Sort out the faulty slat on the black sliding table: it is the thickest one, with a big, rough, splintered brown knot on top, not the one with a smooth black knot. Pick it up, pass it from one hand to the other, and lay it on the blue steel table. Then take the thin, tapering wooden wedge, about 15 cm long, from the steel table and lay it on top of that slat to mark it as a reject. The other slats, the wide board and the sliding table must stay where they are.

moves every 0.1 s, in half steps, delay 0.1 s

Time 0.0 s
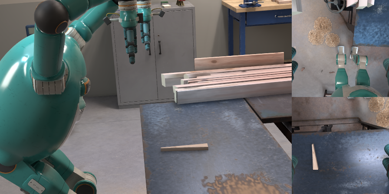C518 R484581611500600501496499600126t500425646i512574647m488574647e433540559 L495593708500600500504500400126t500575645i512426647m488426647e466549775

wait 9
R500502498502498500500t500501500i500499500m500499500 L500502502
R500512490510488496500t500509500i500491500m500491500 L507506516492502496500
R501522482519478489500t500512500i500488500m500488500 L513512529484504493500
R503534474529466485500t500511500i500489500m500489500 L518518547477508487500
R502542468535456480500t500508499i500490499m500490499 L523524559471510483500
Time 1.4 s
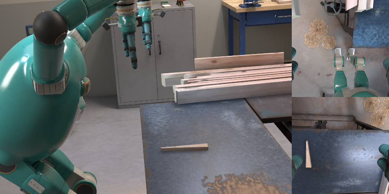C518 R485586608506599515480487597109t500436646i512562647m488562647e433552548 L498596714505599489501489401126t500575645i512426647m488426647e461554784

R502546464537452478500t500507500i500489500m500489500 L525528567465510484500
R502546464539452478500t500506500i500489500m500489500 L527530569463512484500
R504548464539452480500t500506500i500488500m500488500 L527530569465512484500
R506548464539452478500t500507500i500489497m500489497e499654484 L529530569465512482500
R508546468535450478500t500508499i500489492m500489492e496626498 L529530569465512482500
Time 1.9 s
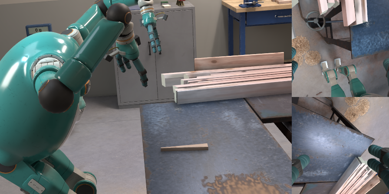C518 R486599599510584553436464568083t500446646i512546646m488546646e434597534 L506604731517588457486458410126t500575645i512426647m488426647e439567803

R513542475529446479500t500508500i500495496m500495496e496586504 L527532571465512482500
R521532489521442479500t500509497i500496495m500496495e508532506 L529530571465510482500
R526524501511442479500t500509494e516492503 L529532569463510482500
R533510516499442476500t500503498i500498499m500498499e536452506 L527534567463512482500
R537500528489444477500t500509502i500493498m500493498e553432511 L527536565467512482500
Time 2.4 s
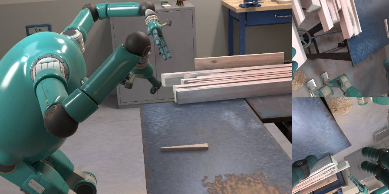C518 R491607598492574567406472520062t500458641i512538639m488538639e438604535 L513612749524565428469434431126t500575645i512426647m488426647e426572808

R536492532483454479500t500502496i500500499m500500499e557428517 L523534553471510485500
R530490531483466483500t500506498i500498499m500498499e549440520 L518530537477508487500e518512499
R525488529483472485500t500509496i500495499m500495499 L513526529479506487500
R528486531481470483500t500499498i500502500m500502500 L513532529477508489500
R532486538477466481500t500496497i500504500m500504500 L516546531475508489500
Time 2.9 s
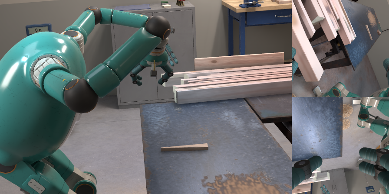C518 R499604606484586549401489487049t500467639i512533638m488533638e455592542 L518620760524543413457425450126t500575645i512426647m488426647e432576808

R536480546473464479500t500494498 L516550531473508485500
R539478552471460477500i500503500m500503500e585464566 L514560531471510485500
R541476554469456476500e567434561 L514568531469510483500
R543476556467454476500e551420562 L513572529469508483500
R541478556467454476500e543418566 L513570525471508485500
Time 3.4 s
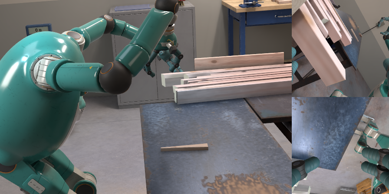C518 R510599619489598517413499451060t500461637i512538638m488538638e476581560 L522636768521515403443422476126t500575645i512426647m488426647e448591805

R534480546473462479500e531434557 L511554519477508487500
R524486533481472483500e518458539 L507538512484506491500
R513492517490484491500e509478522 L502518506490502494500
R504498506e502490508 L500508502
hold
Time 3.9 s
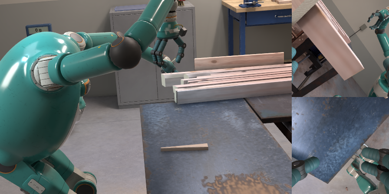C518 R516596627500600499426499432060t500461637i512538638m488538638e481570569 L523645772517500401436424489126t500575645i512426647m488426647e457606799

hold
L507504480
L514508461
L518510449500498500500
L517512447t500496500i500504500m500504500
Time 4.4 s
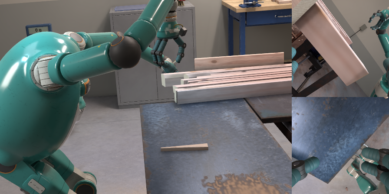C518 R516596627500600500426500433060t500461637i512538638m488538638e481570569 L526646765517499402436424489126t500575645i512426647m488426647e457606798

L514510451502498500500t500490500i500509500m500509500
L512508455t500492503i500506502m500506502e510488496
L510504459t500499500i500501500m500501500e508488496
R500500500 L508502462500498498500t500499499i500504499m500504499
L507498472502500494500i500502499m500502499
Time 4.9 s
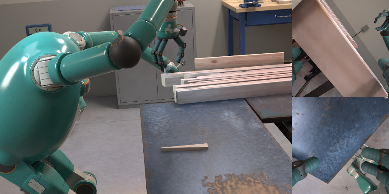C518 R516596627500600500426500433060t500461637i512538638m488538638e481570569 L529648752519500402436424488118t500568647i512433647m488433647e459604798

L503494482502500492500t500498499i500503499m500503499
L502490490501500488500t500497501i500502501m500503501
L500490496503500484500t500486503i500511502m500511502e484506509
L496490498503500484500t500498501i500503501m500502501e479516513
L494488500501500484500t500492501i500510502m500507501e475520513
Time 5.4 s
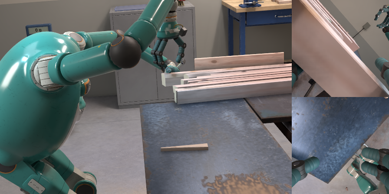C518 R516596627500600500426499433060t500461637i512538638m488538638e481570569 L529646750518500402428432486102t500558648i512437647m488442648e456605799

L492490498503500484500t500488501i500514502m500509501e475520513
L492490498503500484500t500491501i500511502m500507501e473524513
L492486498503500480500t500501500i500508502m500499500e475524511
L492486500503500478500t500506499i500507502m500494499e478522509
Lt500507499i500507502m500492499e488514505
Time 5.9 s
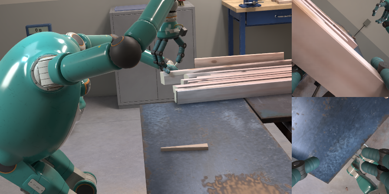C518 R516595627500600500426500433060t500461637i512538638m488538638e481570569 L527644749518501402421440485103t500559647i512433646m488445649e449611803

L500494498501500486500t500505499i500506501m500494499
Li500505501m500495499
L500492500501500486500t500501500
L498494500501500484500i500506502
L500496500t500499500i500508502
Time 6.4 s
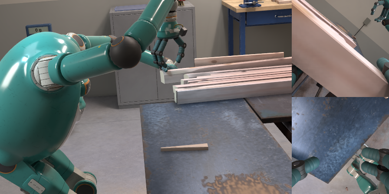C518 R516596627500600500426500433060t500461637i512538638m488538638e481570569 L527643749518500402419443485114t500566646i512431645m488438647e448611803

L500498500501500486500t500495501i500510503m500502500
L500498500t500491502i500513504m500505501
Lt500490502i500515504m500507501
L498496500501500488500
L492484498
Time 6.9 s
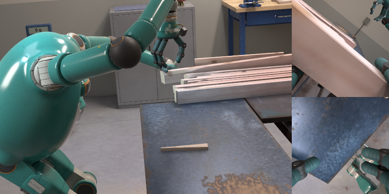C518 R516596627500600500426499433060t500461637i512538638m488538638e481570569 L527644749518500402418444485107t500561647i512430645m488444648e448612803

L484470499t500495501m500501500
L476456497502500490500t500497501i500515504m500499500e469476520
L470450497t500499501i500514504m500498500e463478520
L468448498t500499500i500513503m500496499e459478520
L468446498500502490500t500501500i500512503m500496499e461470518
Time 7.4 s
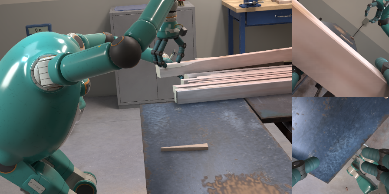C518 R516595627500600500426500433060t500461637i512538638m488538638e481570569 L521633749518500402419444484110t500563647i512430645m488443648e440606808

L466450492500506492500i500511503e471468513
L465454488502510492500i500510503m500497500
L467470482502516490500m500498500
R500502502t500502498i500496495m500496495 L469484477502520490500t500497501
R505504516t500504497i500499500m500499500e504490510 L473492473502524490500t500494501i500513503m500503500
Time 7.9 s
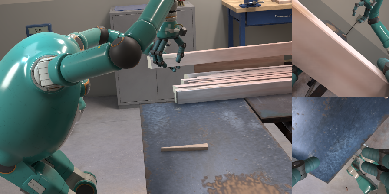C518 R516596627500600500426500433058t500462637i512537638m488537638e481571569 L511624745508501400418443493113t500565646i512430645m488439648e436600809

R509504530t500508498i500495500m500495500e505478518 L475496473502524492500t500491502i500515504m500505501
R514504543t500502497i500500499m500500499e507470528 L477498473500524490500t500491502i500516504m500505501
R517508551t500503501i500495498m500495498e510468536 L475500473500524490500
R519506557t500507500i500492497m500492497e510468540 L477496473500524490500t500495501i500516504m500501500
R521508557t500497501i500500498m500500498e512470545 L475496473500524490500t500496501i500515504
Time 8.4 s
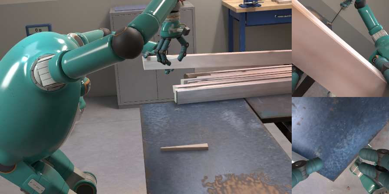C518 R520597637499600499426499433049t500467635i512533635m488533635e483565575 L505624738488501401419442510108t500562647i512430645m488444648e440602808

R521508557t500497499i500502500m500502500e516482547 L475496471500524490500t500497501m500499500
R521506559t500500498i500500499m500500499e521494551 L475498471498522490500t500498501i500514504m500498500
R521508559t500498497i500502499m500502499e521500553 L477498471498522490500t500498500
R521508559t500498498i500502499m500502499 L477496473498522490500t500499500i500513503m500498499
R521506559502500498500 L475496473496524490500
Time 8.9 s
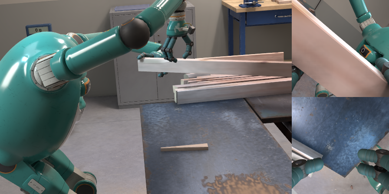C518 R526600655499600499426499433049t500466632i512532634m488532634e489561592 L497623730464502407424441528110t500564646i512430645m488442648e447606804

R521506559 L473498473496524490500
R519508553 L475498471496524492500m500498500
R516508549 L475496471496522492500i500510503
R514504539 L477496471496522492500t500499501m500498500
R509502530 L475496471494522490500t500498501
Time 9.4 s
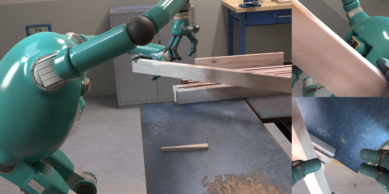C518 R531602669500600500426500433052t500465632i512534633m488534633e492562607 L489623723445501417433440544112t500565646i512431645m488440648e453610800

R505502514 L477496475494520492500t500496501i500512503m500501500
L481498479494518492500t500493501i500515503m500503500
L489498489t500492502i500516504m500504501
hold
L500498500t500495501i500515503
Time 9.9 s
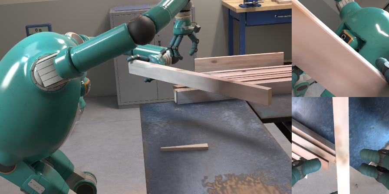C518 R532602671500600500426500433052t500465632i512534633m488534633e493562608 L485623719435501424439440552109t500562647i512430645m488443648e457612797

Lt500497501i500515504
hold
L498496500492500492500m500499500
R500510504 Lt500498500i500514503m500498499
R504530506500498500500 L500498500
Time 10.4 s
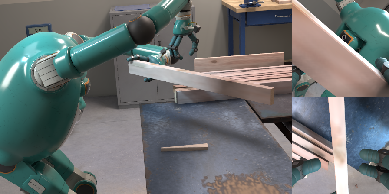C518 R532603671500600500426500433052t500465632i512534633m488534633e493562608 L485623719435501424439440552109t500563646i512430645m488443648e457612797

R508546508498496500500 L502498500492500494500t500498500
R510554508498494500500 Lt500498501i500512504m500498500
R506554506 L500498500492500492500t500499501i500510503m500497500
R502552504 L498498500t500500501i500509503
R500546500t500502500i500499500m500499500 Lt500498501i500511503m500499500
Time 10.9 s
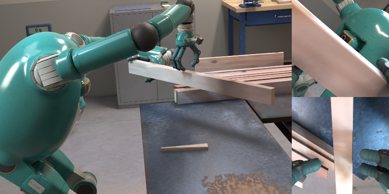C518 R533616672500600499428499430052t500465632i512534633m488534633e495569609 L485623719435500424439440552113t500565646i512430645m488440648e457613797

R500542500t500507498i500495499m500495499 Lt500494501i500513503m500502500
R500530500t500503499i500499500m500499500 Lt500490502i500516504m500505501
R498514500t500507498i500495499m500495499 Lt500490502i500517504m500506501
R498502500t500510496i500491497m500491497
Rt500513495i500489496m500489496 Lt500494501i500516504m500502500
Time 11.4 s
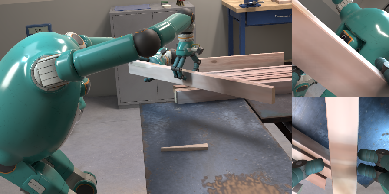C518 R533623672500600499428500430039t500473629i512529632m488529632e496572608 L485623719435500424439440552107t500562647i512430645m488445649e457613797

Rt500499500i500498498m500498498 Lt500495501
Rt500501502i500501500m500501500 Lt500497501i500515504m500499500
Rt500499501i500497499m500497499 Lt500498501i500514504m500497500
Rt500507497i500491497m500491497 Lt500499500i500513503m500496499
Rt500512493i500486494m500486494 Lt500500499i500512503m500496499
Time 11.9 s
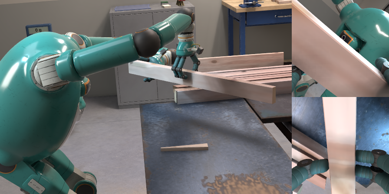C518 R533623672500600499428500430027t500478628i512522630m488522630e496572608 L485623719435500424439440552110t500563646i512430645m488443648e457613797

Rt500512493i500488495m500488495
Rt500513494i500488496m500488496 Lt500499500i500511503m500498499
Lt500499501i500509503m500498500
Rt500514494i500488496m500487496 Lt500500501m500498500
Rt500514493i500488495m500487495 Lm500498500
Lt500497501i500511503m500501500
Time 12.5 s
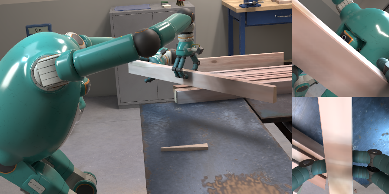C518 R533623672500600499428500430024t500479628i512520630m488520630e496572608 L485623719435500424439440552114t500565646i512430645m488439648e457613797

L500500500502502504500t500498500i500506502m500501500
L500500500508502510500t500499500i500501500
L502500502509500512500t500502500i500497500m500498500
L502500506509498512500t500504500i500494499m500496500
L507502518508498510500t500509500i500492500m500491500
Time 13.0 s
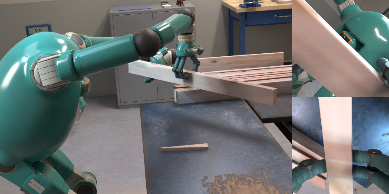C518 R533624672500600499428499430024t500479629i512520630m488520630e496572608 L485623719435500424444432548114t500565646i512430645m488439648e457612797

L512502533506496506500t500508500i500495501m500489500e496484506
L514500545504492504500t500506499i500499501m500491499
L511498552504490504500
R502496490500502500500 L501496556504484506500t500501500i500502501
R505498472500506500500 L489490561502476506500t500501500
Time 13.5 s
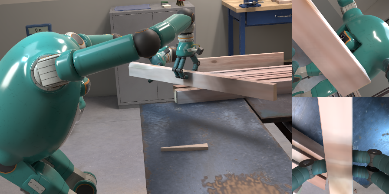C518 R534624672500600499428500431024t500479629i512520630m488520631e496572607 L488623731442500418445426539126t500575645i512425646m488427647e452607801

R510498449500512500500 L479488563502472506500
R515498433502516500500 L475488563504470508500
R518498419502518500500 L477488555504472508500
R519500405500520500500e481494431 L480490545502478506500
R521500397500524500500 L487494531502484504500
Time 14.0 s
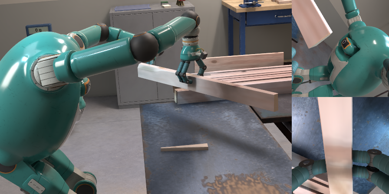C518 R537624655500600500420500440024t500479629i512520630m488520631e494573596 L484620746464500407442422523126t500575645i512426647m488426647e437596809

R523500395500524500500 L495498514
R523500395500524500500
R523500395500524500500
R523500395500524500500
R523498395500524500500
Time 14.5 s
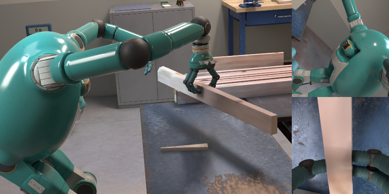C518 R544625624500600500408500462024t500479629i512520630m488520631e486574575 L483619748468500405442421519126t500575645i512426647m488426647e432591810

R523498395500524500500
R525500397500524500500
R523504397500522500500
R521510399500522500500
R521518405498518500500e491504486
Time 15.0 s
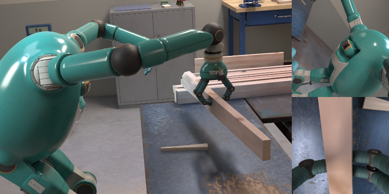C518 R551627595500600501401500483024t500479629i512520630m488520631e481576566 L483619748468500405442421519126t500575645i512426647m488426647e432591810

R520528415498514500500
R518534423500510498500
R516542425500508498500
R515544431500508500500
R513542441500506500500
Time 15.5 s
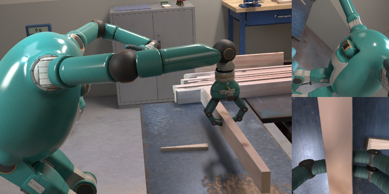C518 R555638574500600500400500493024t500479629i512520630m488520631e481581564 L483619748468500405442421519126t500575645i512426647m488426647e432591810

R512536451498504498500
R508526464498504498500
R505514478
hold
R500496500500500500500
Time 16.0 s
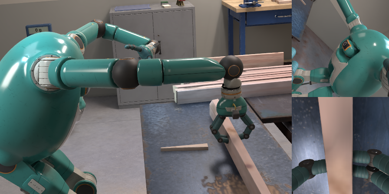C518 R557646565500600500400500496024t500479629i512520630m488520631e482585565 L483619748468500405442421519126t500575645i512426647m488426647e432591810

hold
R500494500
hold
hold
Rm500487493
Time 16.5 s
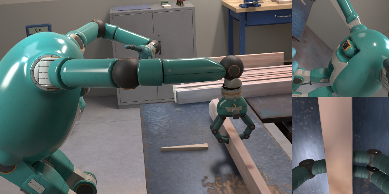C518 R557645565500600500400500496024t500479629i512520630m488520631e482585565 L483619748468500405442421519126t500575645i512426647m488426647e432591810

hold
R498492502
hold
hold
hold
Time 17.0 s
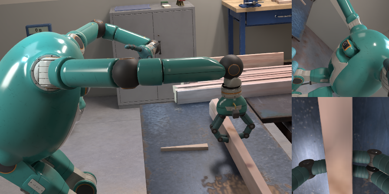C518 R557645565500600500400500496024t500479629i512520630m488520631e482585565 L483620748468500405442421519126t500575645i512426647m488426647e432591810

R500496500
R500502500
R500506500
R500508500
R500506500
R498508500
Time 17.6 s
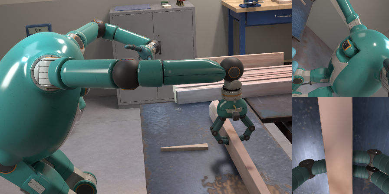C518 R557647565500600500400500496024t500479629i512520630m488520631e482586565 L483620748468500405442421519126t500575645i512426647m488426647e432591810

R498508502
R500508500
R500508500
R500512500 L500500500
R500516500
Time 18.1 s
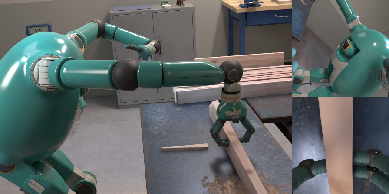C518 R557649565501600500400501496024t500479628i512520630m488520630e482587565 L483619748468500405442421519126t500575645i512426647m488426647e432591810

R500500500
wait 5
Rt500507497i500494498m500493497
Rt500499500i500499500m500499500
Rt500498500i500501500m500501500
Rt500497500i500503500m500503500
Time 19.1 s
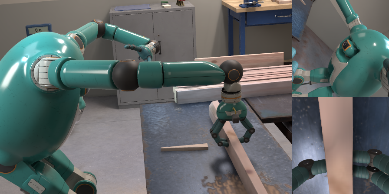C518 R557649565500600500400500496026t500478629i512520630m488521630e482586565 L483619748468500405442421519126t500575645i512426647m488426647e432591810

Rt500497501i500504500m500504500
Rt500493501i500508500m500508500
Rt500491500i500509500m500509500
Rt500493500
hold
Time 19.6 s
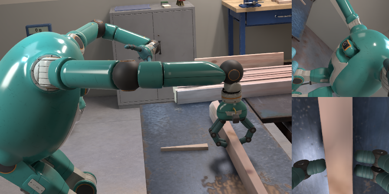C518 R557649565500600500400500496043t500470629i512529630m488529631e482587565 L483619748468500405442421519126t500575645i512426647m488426647e432591810

hold
hold
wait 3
R500504500
hold
hold
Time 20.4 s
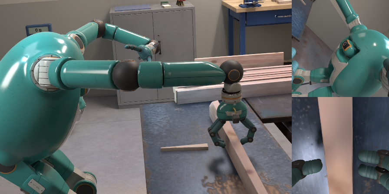C518 R557649565500600500400500496048t500467629i512532630m488532630e482587565 L483619748468500405442421519126t500575645i512426647m488426647e432591810

hold
R500478500
R500456500
R496438500500496500500
R490436502500488500500
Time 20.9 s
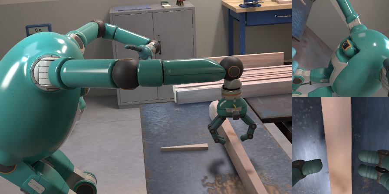C518 R557645565500600500400500496048t500467629i512532630m488532630e482585565 L483619748468500405442421519126t500575645i512426647m488426647e432591810

R478456507500472500500
R469484512500456500500
R463498512500450500500
R463502512500448500500
R463502514500448500500
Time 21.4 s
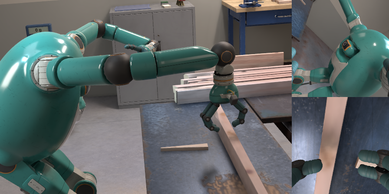C518 R550635568500600500407500462048t500467629i512532630m488532630e474580558 L483619748468500405442421519126t500575645i512426647m488426647e432591810

R463502514500450500500
R463502514500450500500
R463502514500450502500
R463502514500450502500
R463502514500450500500
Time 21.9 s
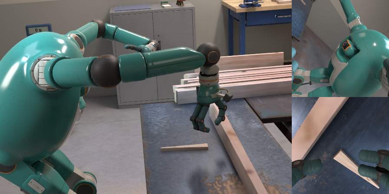C518 R540636572500600500435500424048t500467629i512532630m488532630e466579551 L483619748468500405442421519126t500575645i512426647m488426647e432591810

R463502512500450500500
R463502512500450500500e471488483
R465502514500450500500
R465502514500450500500
R468502510500458500500
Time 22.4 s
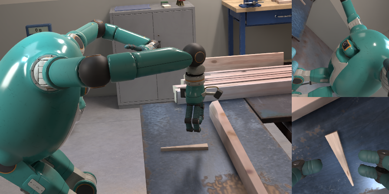C518 R531636575500600500473500404048t500467629i512532630m488532630e460577547 L483619748468500405442421519126t500575645i512426647m488426647e432591810

R476500507500470500500
R488500505500484502500
R496500502500494502500
R500502500
hold
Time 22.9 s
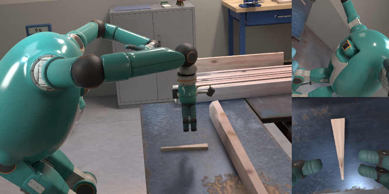C518 R526636576500600500498500400048t500467629i512532630m488532630e457577545 L483619748468500405442421519126t500575645i512426647m488426647e432591810

hold
hold
R502522500t500504500i500495500m500495500
R504546502500498500500
R504560502500496500500i500495500m500495500
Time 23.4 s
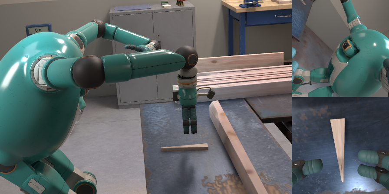C518 R526641576500600500498500400042t500470629i512529630m488529631e458578545 L483619748468500405442421519126t500575645i512426647m488426647e432591810

R504564500t500503500i500499500m500499500
R502558500t500506499i500497499m500497499
R500544500t500501500i500499500m500499500
R500524500t500503499i500496499m500496499
Rt500499501i500500501m500500501
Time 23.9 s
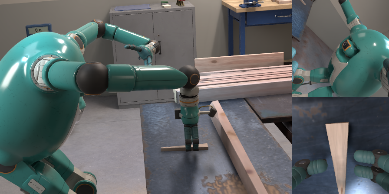C518 R527654576500600500499500400035t500474629i512525630m488525630e459582546 L483619748468500405442421519126t500575645i512426647m488426647e432591810

hold
R500500500
Rt500499500i500501500m500501500
R500506500
R500510500
R500512500
R500500500
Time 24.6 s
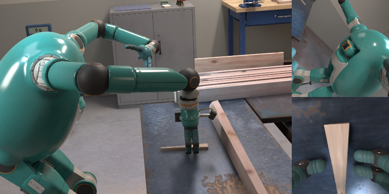C518 R527656576500600500499500400036t500473629i512525630m488526630e459582546 L483619748468500405442421519126t500575645i512426647m488426647e432591810

hold
hold
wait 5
Rt500505500i500496500m500496500
Ri500495500m500495500
Rt500505500m500495500
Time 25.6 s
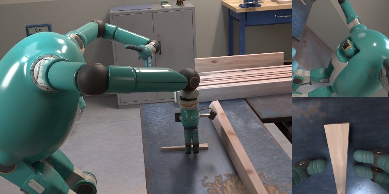C518 R527656576500600500499500400032t500475629i512524630m488524630e459582546 L483619748468500405442421519126t500575645i512426647m488426647e432591810

Rt500503500i500495500m500495500
Ri500495500m500495500
Rt500502500i500495500m500495500
Rt500503500i500495500m500495500
Rt500504500i500495500m500495500
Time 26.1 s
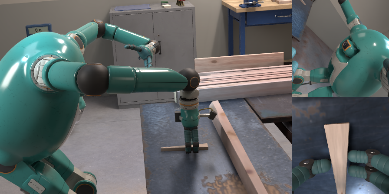C518 R527656576500600500499500400020t500480630i512517630m488516630e459582546 L483619748468500405442421519126t500575645i512426647m488426647e432591810

Rt500504500i500495500m500495500
Rt500499500i500501500m500498500
Rt500502498i500498499m500499499
Rt500504497i500496498m500497498
Rt500507496i500494497m500496497
hold
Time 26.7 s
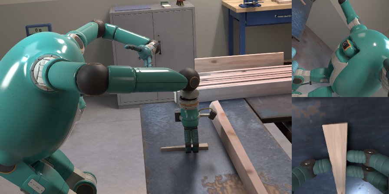C518 R527656576500600500499500400016t500481629i512515631m488514630e459582546 L483619748468500405442421519126t500575645i512426647m488426647e432591810

Rt500507498i500494498m500495498
Ri500494498
hold
R500494500t500506497i500494497
R500476500
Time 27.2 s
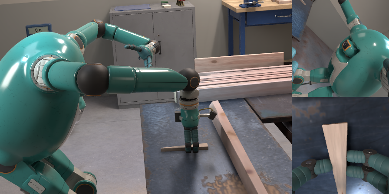C518 R527655576500600500499500400015t500482630i512515631m488514630e459582545 L483619748468500405442421519126t500575645i512426647m488426647e432591810

R500454500
R500432500
R502422500500502500500
R510434500500514500500
R520454501500530500500
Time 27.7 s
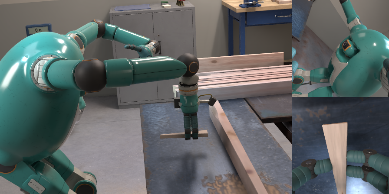C518 R527640577500600500497500400015t500482629i512515631m488514630e458578546 L483619748468500405442421519126t500575645i512426647m488426647e432591810

R528478501500540500500
R532492500500546500500
R532498500500548500500
R532500500500548500500
R532500500500548500500e525498519
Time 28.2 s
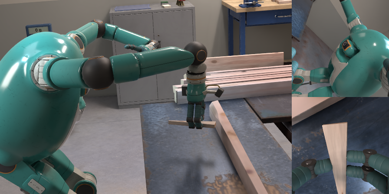C518 R535636577500600500458500409015t500482629i512515631m488514630e465579550 L483619748468500405442421519126t500575645i512426647m488426647e432591810

R532500500500548500500
R532498500500548500500
R532498500500548500500
R532498500500546500500
R532498500500546500500
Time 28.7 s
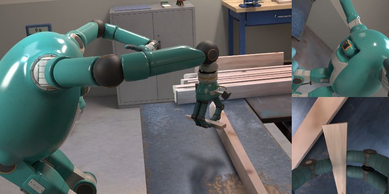C518 R544635577500600500423500437015t500482629i512515631m488514630e472580556 L483619748468500405442421519126t500575645i512426647m488426647e432591810

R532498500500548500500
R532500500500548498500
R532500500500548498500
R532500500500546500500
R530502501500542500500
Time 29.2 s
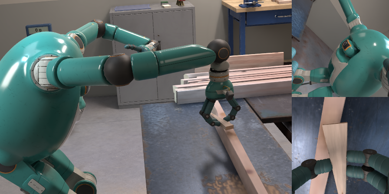C518 R552635577500600500403500477015t500482629i512515631m488514630e479581563 L483619748468500405442421519126t500575645i512426647m488426647e432591810

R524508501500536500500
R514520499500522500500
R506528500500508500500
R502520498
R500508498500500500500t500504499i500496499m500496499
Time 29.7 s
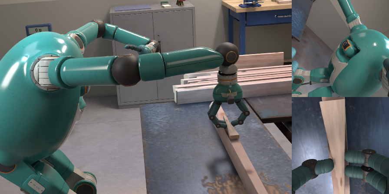C518 R557640577500600500400500499007t500486627i512510629m488510629e482583566 L483619748468500405442421519126t500575645i512426647m488426647e432591810

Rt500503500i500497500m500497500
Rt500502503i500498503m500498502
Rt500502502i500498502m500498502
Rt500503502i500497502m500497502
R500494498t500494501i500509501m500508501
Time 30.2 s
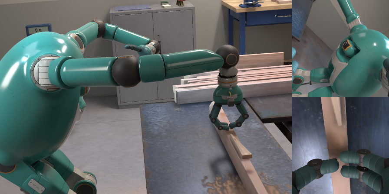C518 R556640577500600500400500499000t500490629i512506630m488507631e482583566 L483619748468500405442421519126t500575645i512426647m488426647e432591810

R500474492t500485501i500517500m500517500
R501460478498500500500t500484501i500517500
R503472448496498500500
R504490424494496500500m500505500
R504502412492494498500t500499500
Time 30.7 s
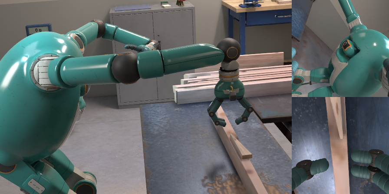C518 R557634567500600498400500497031t500475630i512523631m488523631e482581566 L483619748468500405442421519126t500575645i512426647m488426647e432591810

R504504410492494498500t500500499
R506504410492494498500
R506504418490494498500
R507502434492496498500
R504502452494498500500
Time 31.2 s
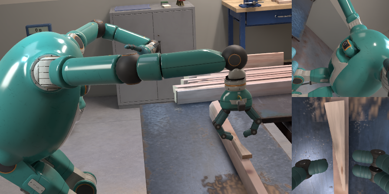C518 R558635544501600491400500492032t500475629i512524631m488524631e486583572 L483619748468500405442421519126t500575645i512426647m488426647e432591810

R501500476
hold
hold
R502500498
R502500500
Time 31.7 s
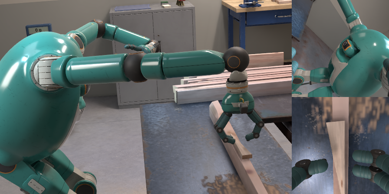C518 R558635541501599490400500492032t500475629i512524631m488524631e490584578 L483619748468500405442421519126t500575645i512426647m488426647e432591810

R500500500500500500500e498500494
hold
hold
R502510500500496500500
R502520498500492500500
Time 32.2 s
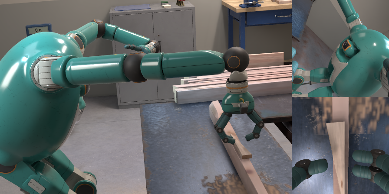C518 R558635541501599490400500491032t500475629i512524631m488524631e489584577 L483619748468500405442421519126t500575645i512426647m488426647e432591810

R500522496
R500520498500498500500
R500518500
R500514500
R500508500
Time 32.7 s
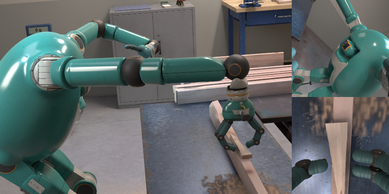C518 R558641540501599489401500488032t500475629i512524631m488524631e488587574 L483619748468500405442421519126t500575645i512426647m488426647e432591810

R500504500
hold
Rt500505500i500496500m500496500
Ri500495500m500495500
Rt500505500i500495500m500495500
Ri500495500m500495500
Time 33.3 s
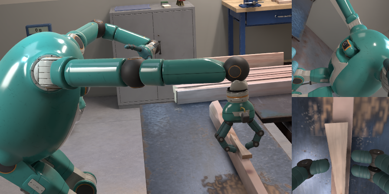C518 R558641540501599489401500488026t500478629i512521631m488521631e488587574 L483619748468500405442421519126t500575645i512426647m488426647e432591810

Rt500502500i500495500m500495500
Rt500502500i500495500m500495500
Rt500503500i500495500m500495500
Rt500498500i500500499m500495500
Rt500500499i500499499m500499499
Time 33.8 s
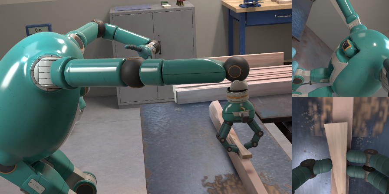C518 R558641540501599489401500488017t500481630i512515631m488514631e488587574 L483619748468500405442421519126t500575645i512426647m488426647e432591810

Rt500503498i500497498m500499498
Rt500506497i500496498m500498498
Ri500496498
Rt500505498i500495498m500496498
hold
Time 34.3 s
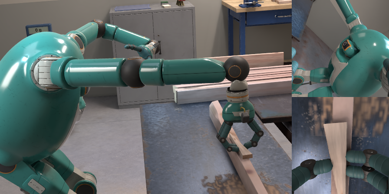C518 R558641540501599489401500488016t500481629i512515630m488514630e488587574 L483619748468500405442421519126t500575645i512426647m488426647e432591810

hold
R500488502m500496499
R500476508
R499478518500506500500
R495490526500514500500
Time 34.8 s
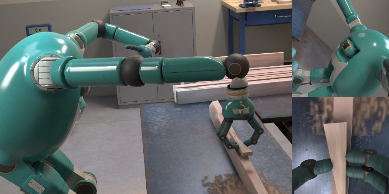C518 R558638542501599489401500488016t500481629i512515630m488514631e487585572 L483619748468500405442421519126t500575645i512426647m488426647e432591810

R495500530502516500500
R495506526502512500500
R499512518500508500500
R500516508
R500512502
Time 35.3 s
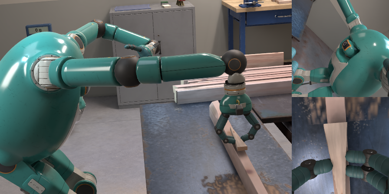C518 R558639548500599489400500499016t500481629i512515630m488513631e483585567 L483619748468500405442421519126t500575645i512426647m488426647e432591810

hold
hold
R500500500
R500504500
R500510500
R500512500
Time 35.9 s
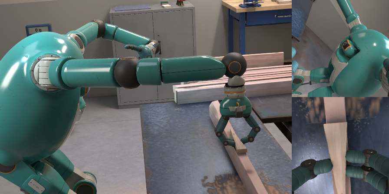C518 R557641548500599489400500499016t500481629i512515630m488513631e483586567 L483619748468500405442421519126t500575645i512426647m488426647e432591810

R500512500
R500498500
R500498500
hold
hold
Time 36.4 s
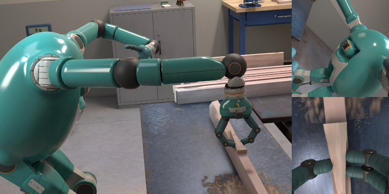C518 R558642548500599489400500499016t500481629i512514630m488513630e483586567 L483619748468500405442421519126t500575645i512426647m488426647e432591810

hold
hold
Rt500503499i500497499m500498499
Rt500501500i500499500m500499500
Rt500499500i500501500m500501500
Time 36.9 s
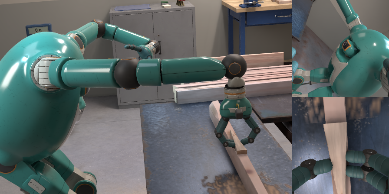C518 R557641548500599489400500499016t500481629i512515630m488513631e483586567 L483619748468500405442421519126t500575645i512426647m488426647e432591810

Rt500497500i500503500m500503500
Rt500496500i500504500m500504500
Rt500493500i500508500m500510500
Ri500509500m500510500
hold
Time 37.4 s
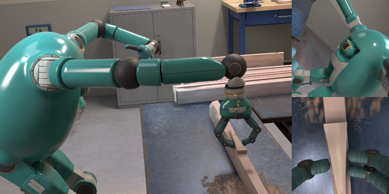C518 R557641548500599489400500499028t500475629i512520631m488520631e483586567 L483619748468500405442421519126t500575645i512426647m488426647e432591810

hold
hold
hold
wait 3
R500478500
R498452500
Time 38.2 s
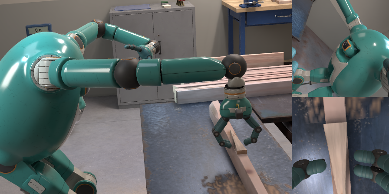C518 R557641548500599489400500499036t500472629i512526631m488526631e483585567 L483619748468500405442421519126t500575645i512426647m488426647e432591810

R488432507
R477424513
R457428522
R445436529
R449452527502500502500
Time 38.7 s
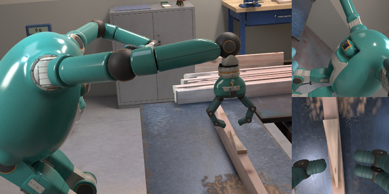C518 R551623551501599489400501499036t500473629i512526631m488526631e475576559 L483619748468500405442421519126t500575645i512426647m488426647e432591810

R463468520
R483484511
hold
R500500500
hold
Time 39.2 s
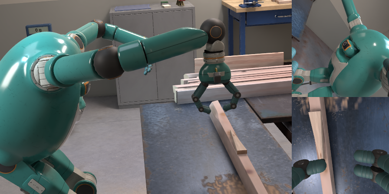C518 R545616555500599490400500499036t500473629i512526631m488526631e471574556 L483619748468500405442421519126t500575645i512426647m488426647e432591810

hold
hold
hold
hold
hold
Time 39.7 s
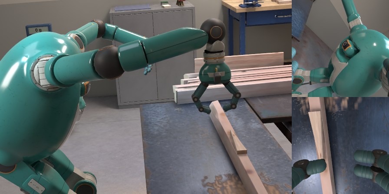C518 R545616555500599490400500499036t500473629i512526631m488526631e471574556 L483619748468500405442421519126t500575645i512426647m488426647e432591810

hold
hold
hold
hold
hold
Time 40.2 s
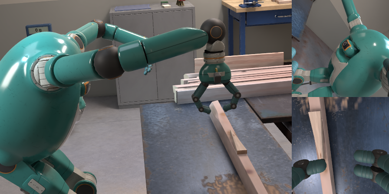C518 R545616555500599490400500499036t500473629i512526631m488526631e471574556 L483619748468500405442421519126t500575645i512426647m488426647e432591810

done
